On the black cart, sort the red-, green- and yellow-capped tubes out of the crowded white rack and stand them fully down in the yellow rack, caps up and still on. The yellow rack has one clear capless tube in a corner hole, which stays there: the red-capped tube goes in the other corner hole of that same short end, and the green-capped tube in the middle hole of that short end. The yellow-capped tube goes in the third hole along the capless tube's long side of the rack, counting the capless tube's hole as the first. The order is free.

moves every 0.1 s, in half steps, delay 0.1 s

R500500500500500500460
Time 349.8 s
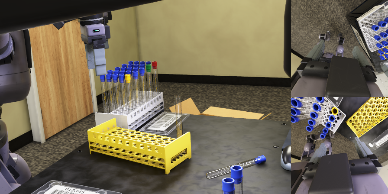C516 R461564548501600500533500406094e415517492 L456561624500600500532500405094e415517683

R505500504500504500460
R514500512499508498460
R530500527499518498460
R545502541501528497480
R555502551500534496500
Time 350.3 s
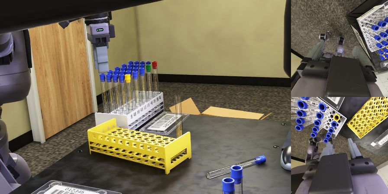C516 R465564552501600499524499403040e417511496 L456561624500600500532500405094e415517683

R560502555500538493500
R561502557500538493500
R564502558501538495500
R564502558501540495500e553488566
R564502558500540493500e557506557
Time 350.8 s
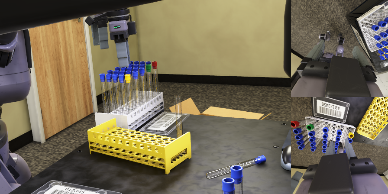C516 R481565568505600498490498401034e429498514 L456561624500600500532500405094e415517683

R560502555500538493500e556516553
R559502553500536493500e553522550
R549504543500530496500e543524542
R536502530501522497500e532522527
R523500519501514497500e520516514
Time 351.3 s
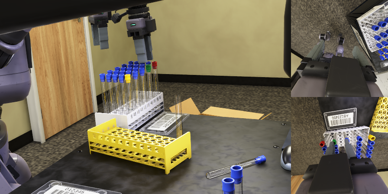C516 R496566582508600495460499409034e443502529 L456561624500600500532500405094e415517683

R513500511e513512506
R506502506e505508501
hold
hold
R500500500
R500512504
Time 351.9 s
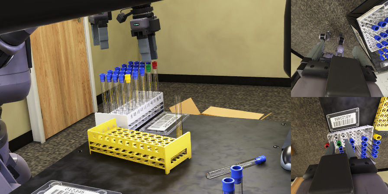C516 R498566584509599495456500410034e447505531 L456561624500600500532500405094e415517683

R498526508
R497540506
R498546504
R499544503
R501534502
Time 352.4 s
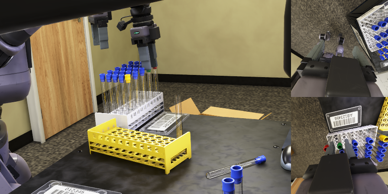C516 R498574585509599495456500410034e448507532 L456561624500600500532500405094e415517683

R500518500
hold
R500500500
R500500500500500500476
hold
hold
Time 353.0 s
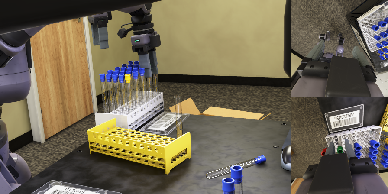C516 R498579585509599495456500410034e449508532 L456561624500600500532500405094e415517683

hold
hold
hold
hold
R500500500500500500494
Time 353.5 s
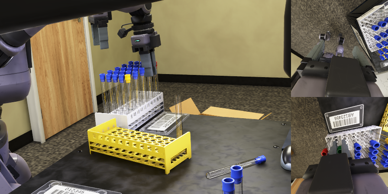C516 R498579585509599495456500410016e449508532 L456561624500600500532500405094e415517683

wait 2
R500488500
R500476500
R500468500
R500464500
R500452500
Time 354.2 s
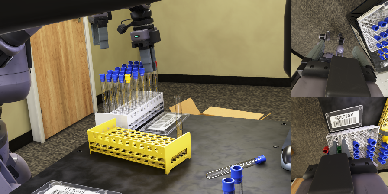C516 R498574585509599495456500410016e448507532 L456561624500600500532500405094e415517683

R500440500e490488499
R501446502e495498496
R500460500e501504495
R502480499e502504496
hold
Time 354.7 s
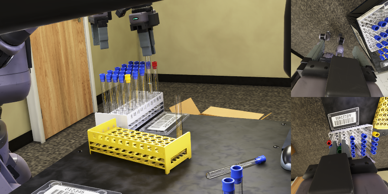C516 R498561585509599495456500410016e447505532 L456560624500600500532500405094e415517683

hold
hold
R507494484
R516488465
R523484436
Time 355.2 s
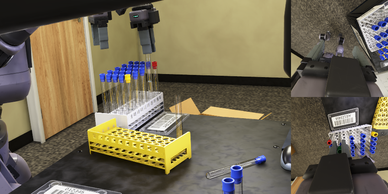C516 R498560584509599495456500410016e447505531 L456561624500600500532500405094e416517683

R520484412
R509488397
R498494394
R494500395e470528432
R491502394e469534435
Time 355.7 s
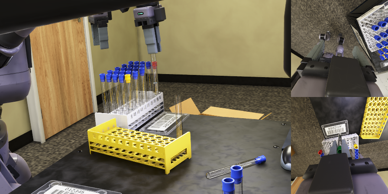C516 R502557561510599496456500410016e441508518 L456561624500600500532500405094e415517683

R491506394
R494506395
R498506394
R503508394499500503500
R508508395
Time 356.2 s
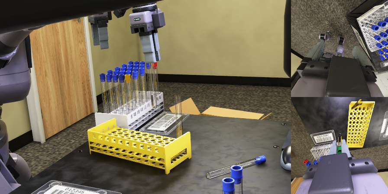C516 R501557532510599496456501410016e432517502 L456561624500600500532500405094e415517683

R514508397
R518510397e498522489
R524512398
R525524409
R525532428
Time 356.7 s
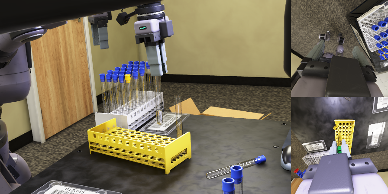C516 R505560504509600496456500410016e431523498 L456561624500600500532500405094e415517683

R515536459
R508536486
R502526499
R500516500
hold
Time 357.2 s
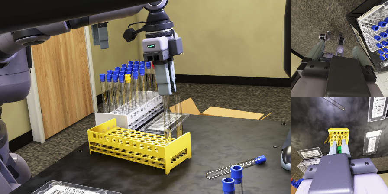C516 R509569494509599496456500410016e432525499 L456561624500600500532500405094e415517683

hold
hold
R501502502
R503506505
R505508509
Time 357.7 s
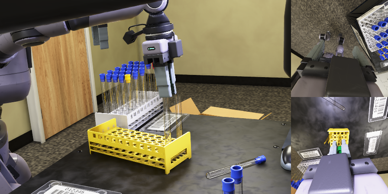C516 R509570494509599496456500410016e432526498 L456561624500600500532500405094e415517683

R505506509
R506506506
R504510502
R500512500
R498512501
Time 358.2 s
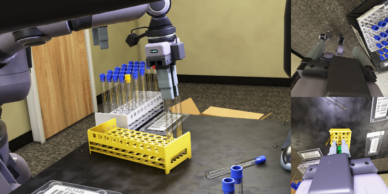C516 R510572496509599496456500410016e433526499 L456561624500600500532500405094e415517683

R500510500
R500512500
R500512500
R500510500
R500510500
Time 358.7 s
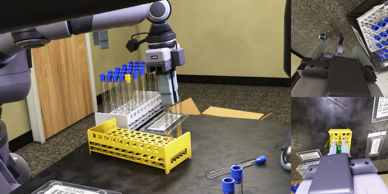C516 R510575496509599496456500410016e433527499 L456561624500600500532500405094e415517683

R500512500
R500512500
R500512500
R500512500
hold
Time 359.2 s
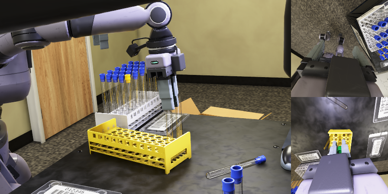C516 R510578496509599496456500410016e433528498 L456561624500600500532500405094e415517683

hold
R499508498
hold
R502502499
hold
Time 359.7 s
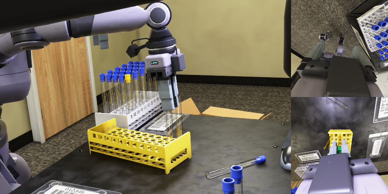C516 R510578496509599495456500410016e433528498 L456561624500600500532500405094e415517683

hold
hold
R500500500
hold
hold
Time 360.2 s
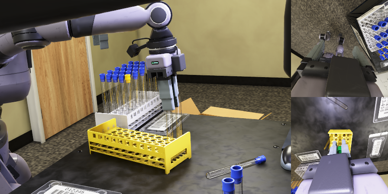C516 R510578496509599495456500410016e433528498 L456561624500600500532500405094e415517683

hold
hold
R500500500500500500512
hold
hold
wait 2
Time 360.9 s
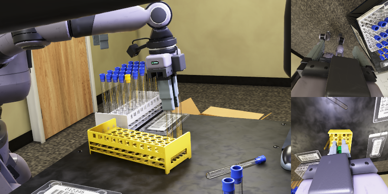C516 R510578496509599495456500410016e433528498 L456561624500600500532500405094e415517683

hold
hold
hold
R500486500
R498466501
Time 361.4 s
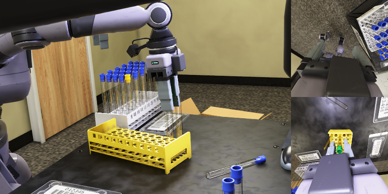C516 R510578496509599495456500410028e433528498 L456561624500600500532500405094e415517683

R497436506
R493418516
R481432546
R467460578500500500506
R459486591
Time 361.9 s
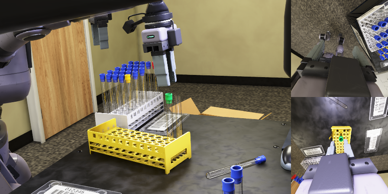C516 R508562501509599495456500410028e432522500 L456561624500600500532500405094e415517683

R457500597e482508485
R455508598e489510490
R455508598e495502496
R455510598
R456512600503500501500
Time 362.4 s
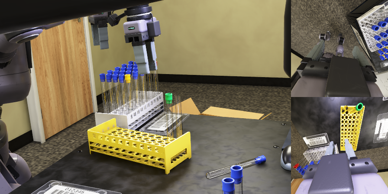C516 R496561526509599495456499410034e428522496 L456561624500600500532500405094e415517683

R455516598
R459518591
R466518573
R476514554
R486510531
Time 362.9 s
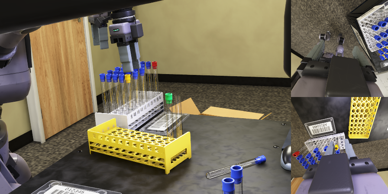C516 R485565549509599495456499410034e430517500 L456561624500600500532500405094e416517683

R493506516
hold
R499500503
hold
hold
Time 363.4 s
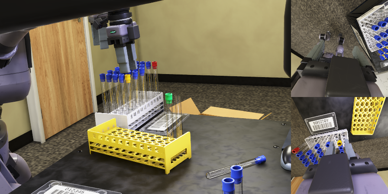C516 R483567554509600496456500410034e431516501 L456561624500600500532500405094e415517683

R500502500
hold
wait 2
R498512501
R498526501
R499538503e506520494
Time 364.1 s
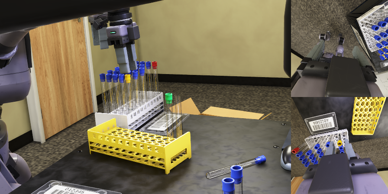C516 R483568554509600496456500410034e431516501 L456561624500600500532500405094e415517683

R499544503e506522494
R500540500
R500532500
R500518500
hold
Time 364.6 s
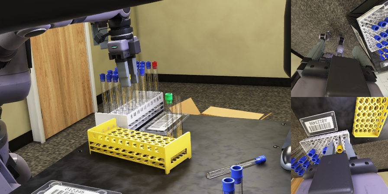C516 R483578554509600495456500410034e432520501 L456561624500600500532500405094e415517683

hold
R500498500499500498476
hold
R500500500
hold
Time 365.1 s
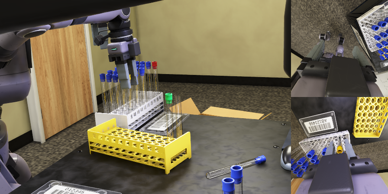C516 R483579554510599495456500410020e432520500 L456561624500600500532500405094e415517683

hold
hold
R500500500500500500493
hold
R500500500500500500504
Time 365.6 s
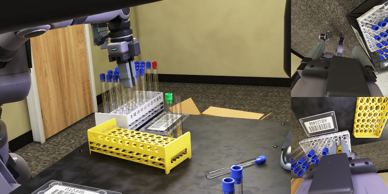C516 R483579554510599495456500410016e432520500 L456561624500600500532500405094e415517683

hold
hold
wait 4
R500490500
R500478500
R500468500
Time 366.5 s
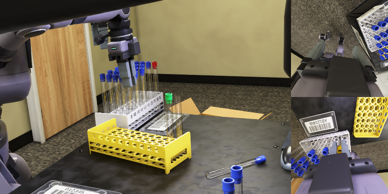C516 R483577554510599495456500410016e432520500 L456561624500600500532500405094e415517683

R500462500
R500450500
R500440500
R500446500
R502462499
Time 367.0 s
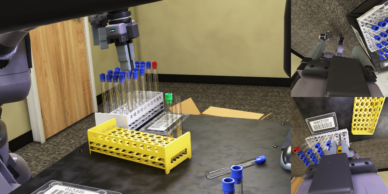C516 R483564554510599495456500410016e431516501 L456561624500600500532500405094e415517683

R502480499
hold
hold
hold
R509494483
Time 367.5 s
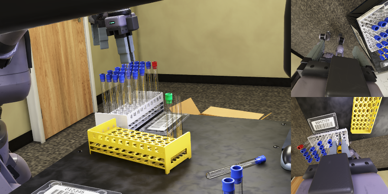C516 R483561554510599495456500410016e430514502 L456561624500600500532500405094e415517683

R520486463
R534484436
R546486417
R551494405e499524487
R554502401498500501500
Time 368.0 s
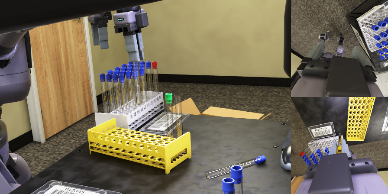C516 R491557539510599496456501410016e429517500 L456561624500600500532500405094e415517683

R553510400
R552516402
R548528412
R538538427
R523542456
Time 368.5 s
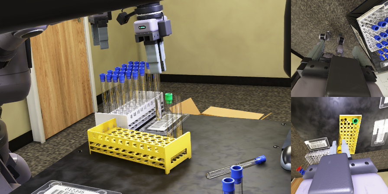C516 R505562514509600496456500410016e431520499 L456561624500600500532500405094e415517683

R510540485
R502528499
R500514500
R500506500
hold
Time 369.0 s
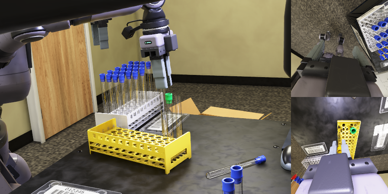C516 R507569511509599495456500410016e431523499 L456561624500600500532500405094e415517683

hold
hold
R501504502
R499508503
R499510503
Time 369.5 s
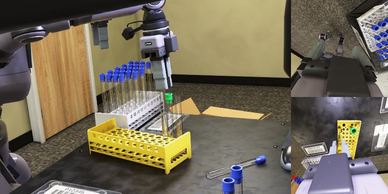C516 R507570511509599496456500410016e432523499 L456561624500600500532500405094e415517683

R498510501
R498512501
R500512500
R500512500
R500512500
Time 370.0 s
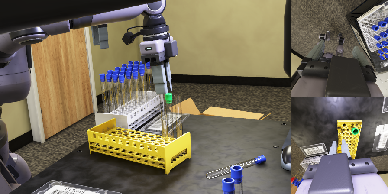C516 R507573511509599495456500410016e431524498 L456561624500600500532500405094e415517683

R500512500
R500518500
R499522498
R499526498
R500514500
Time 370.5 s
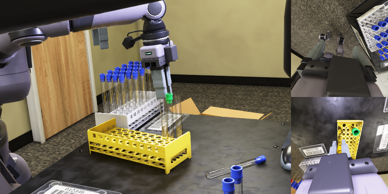C516 R507576511509599496456500410016e431525498 L456561624500600500532500405094e415517683

R498512501
R502516499e501512497
R502516499
R499512498
hold
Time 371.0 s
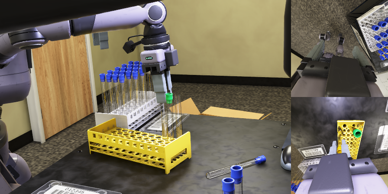C516 R507578511509599495456500410016e431527497 L456561624500600500532500405094e415517683

hold
hold
R502502499
hold
hold
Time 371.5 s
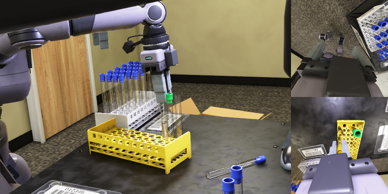C516 R507578511509599496456500410016e431527497 L456561624500600500532500405094e415517683

hold
hold
R500500500
hold
hold
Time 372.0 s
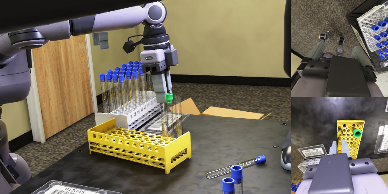C516 R507578511509599496456500410016e431527497 L456561624500600500532500405094e415517683

hold
R500500500500500500512
hold
hold
hold
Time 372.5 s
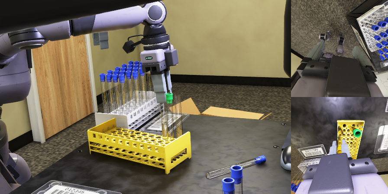C516 R507578511509599495456500410016e431527497 L456561624500600500532500405094e415517683

hold
hold
hold
hold
R500486500
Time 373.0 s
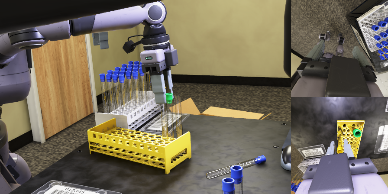C516 R507578511509599496456500410028e431527497 L456561624500600500532500405094e415517683

R500466500
R500436504
R501418513
R500432547
R498458580500500500506
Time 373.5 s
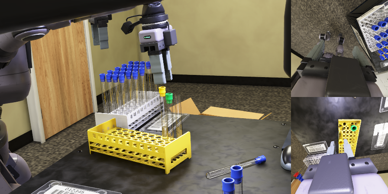C516 R507564513510599496456500410028e432522499 L456561624500600500532500405094e415517683

R497480597
R497494601e522480529
R497504601
R497506601
R497504601
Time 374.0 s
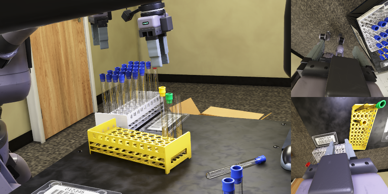C516 R506561540509599495456500410034e437515507 L456561624500600500532500405094e415517683

R496504604
R495506603
R497508601
R497510601e530490559
R497510601e529494562
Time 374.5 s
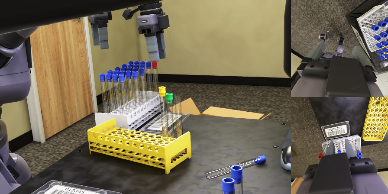C516 R504563568509599495456500410034e444508521 L456561624500600500532500405094e415517683

R498512599e525494566
R497514594e526504564
R498514575e530524543
R500510551e531540521
R500506528e521536508
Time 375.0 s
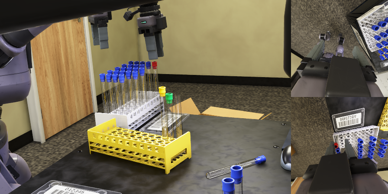C516 R503566592508600495456500410034e451510537 L456560624500600500532500405094e415517683

R501504513e511522503
R500502507499500498500e504510500
hold
hold
hold
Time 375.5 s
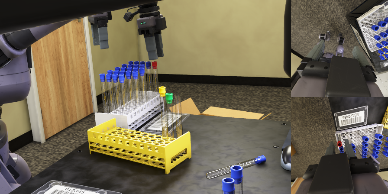C516 R503567595509599495456500410034e455515539 L456561624500600500532500405094e415517683

R499512503
R496526505
R496540505
R498544501
R498540501
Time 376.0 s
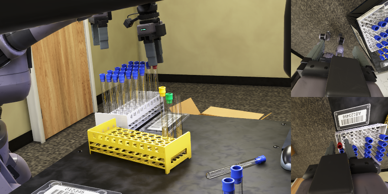C516 R503573595509599495456500410034e455516539 L456561624500600500532500405094e415517683

R500532500
R500518500
hold
hold
R500500500502500499476
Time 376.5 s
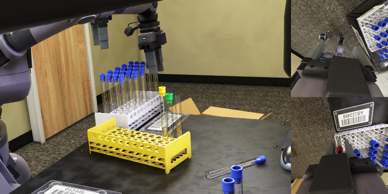C516 R503579595509599495456500410034e456519538 L456561624500600500532500405094e415517683

hold
R500498500500500500500
hold
hold
hold
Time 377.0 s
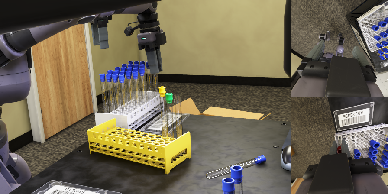C516 R503579595509599496456500410016e456519538 L456561624500600500532500405094e415517683

hold
R500500500500500500493
hold
R500500500500500500504
hold
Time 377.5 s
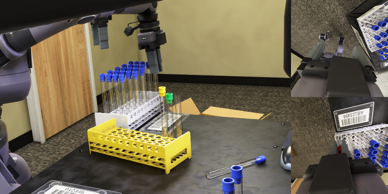C516 R503579595509599496456500410016e456519538 L456561624500600500532500405094e415517683

hold
hold
hold
hold
hold
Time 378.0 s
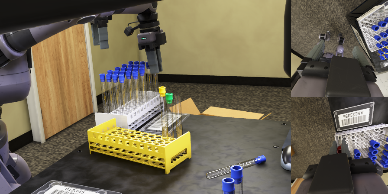C516 R503579595509599496456500410016e456519538 L456561624500600500532500405094e415517683

R500490500
R500478500
R500468500e498494501
R500462500
R502452499
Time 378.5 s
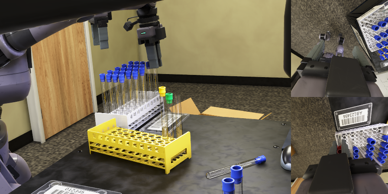C516 R502574595509599496456500410016e456517538 L456561624500600500532500405094e415517683

R501440502e497492506
R500446500e502504503
R501462497e504506502
R502480499e504504502
hold
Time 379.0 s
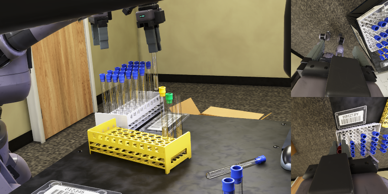C516 R503561595509599496456500410016e455516539 L456560624500600500532500405094e415517683

hold
hold
R503492482
R508484458500502500500e484482477
R509482428e473472458
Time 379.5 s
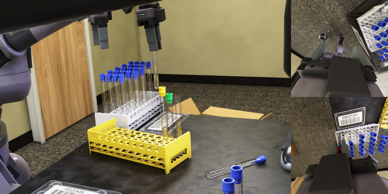C516 R503560593509599496456500410016e455516538 L456561624500600500532500405094e415517683

R507482405500502500500
R502488392
R495494389498502501500e462498427
R489498390498504501500
R485500391
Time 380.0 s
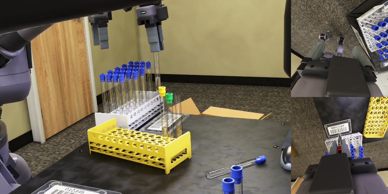C516 R504556566510599495454500411016e447513522 L456561624500600500532500405094e415517683

R482504390
R482504390500502500500
R481504393498504501500
R481506393
R485506391498502501500
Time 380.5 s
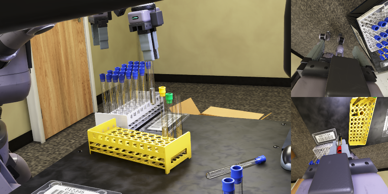C516 R500557537510599495452500412016e435519504 L456561624500600500532500405094e415517683

R489506390500502500500e467544459
R494506390500504500500
R499508392498504501500
R508508391
R518510392498502501500
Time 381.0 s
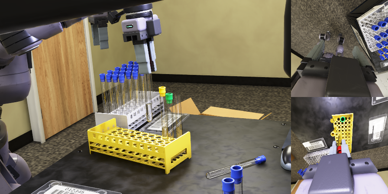C516 R498559507509599495450500414016e427529494 L456561624500600500532500405094e415517683

R527520403
R531528422497502499500
R521536453
R509536483
R503526498
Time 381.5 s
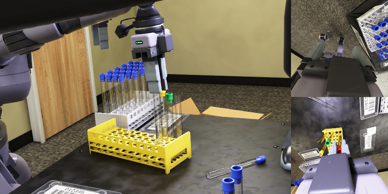C516 R504566487509599494449500414016e429529495 L456561624500600500532500405094e415517683

R503514501
R501506502
hold
R500500500
hold
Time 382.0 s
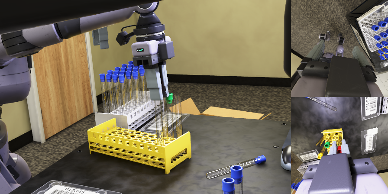C516 R504569487509599494449500414016e428531494 L456561624500600500532500405094e415517683

hold
R500504500
R497508499
R497510499
R499510498
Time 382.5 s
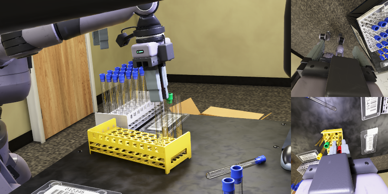C516 R504570487509599494449500414016e428531494 L456561624500600500532500405094e415517683

R500512500
R500512500
R500510500
R498510501
R498512501
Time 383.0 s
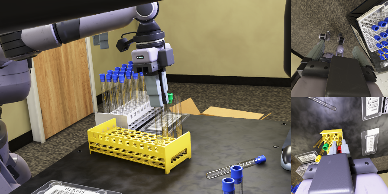C516 R504573487509599494449500414016e427533493 L456561624500600500532500405094e415517683

R500512500
R500512500
R500512500
R500512500
R500512500
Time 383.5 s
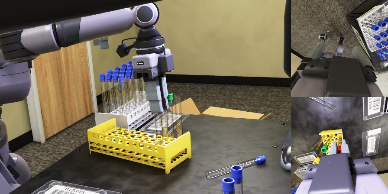C516 R504576487509599494448500414016e427534493 L456561624500600500532500405094e415517683

R500510500
R500510500
R500508500
hold
hold
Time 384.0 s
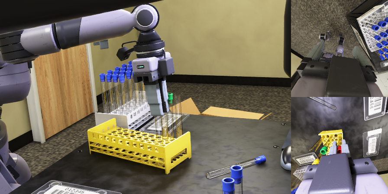C516 R504578487510599494449500414016e427534492 L456560624500600500532500405094e415517683

R502502499
hold
hold
hold
R500500500
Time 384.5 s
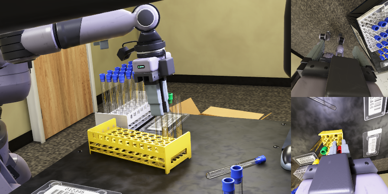C516 R504578487509599494448500414016e427534493 L456561624500600500532500405094e415517683

hold
hold
hold
R500500500500500500512
hold
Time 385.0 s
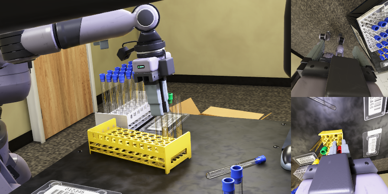C516 R504578487509599494448500414016e427534493 L456561624500600500532500405094e415517683

hold
hold
hold
hold
hold
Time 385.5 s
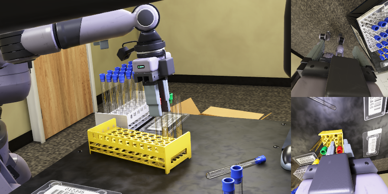C516 R504578487509599494448500414028e427534493 L456561624500600500532500405094e415517683

hold
R500484500
R500462500
R498428501
R493406504500500500540
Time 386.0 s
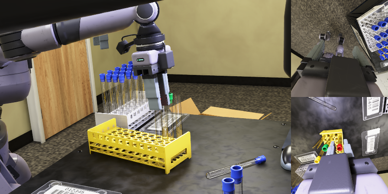C516 R504572487509599494449500414028e427533493 L456561624500600500532500405094e415517683

R477400516500500500540
R456410528500500500540
R444432535500500500540
R442452539500500500540
R445464537501500502526e475508485
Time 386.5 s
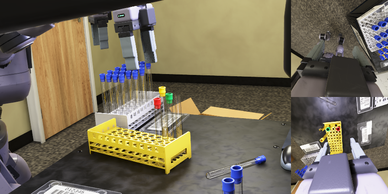C516 R493549493510599494449500414082e424528493 L456561624500600500532500405094e415517683

R455472531e473490490
R468480524e475482494
R482490513e485486497
R495500503
hold
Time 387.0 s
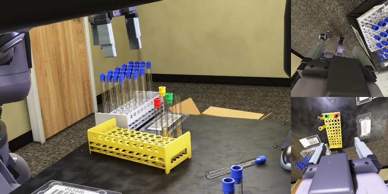C516 R484544499510599494448500414094e418526490 L456561624500600500532500405094e415517683

hold
hold
hold
hold
hold
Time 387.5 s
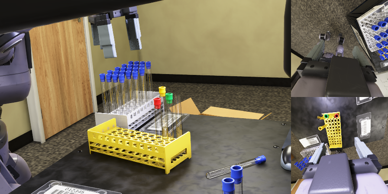C516 R484544499509599494448500414094e418526490 L456561624500600500532500405094e415517683

hold
hold
hold
hold
hold
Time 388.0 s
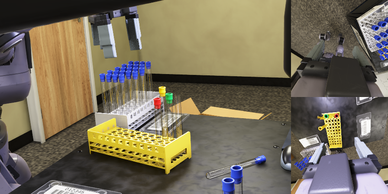C516 R484544499509599494448500414094e418526490 L456561624500600500532500405094e415517683

hold
hold
hold
hold
hold
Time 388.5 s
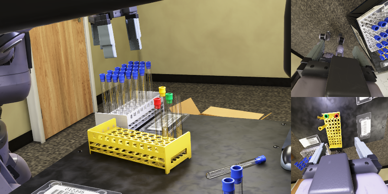C516 R484544499509599494448500414094e418526490 L456561624500600500532500405094e415517683

done
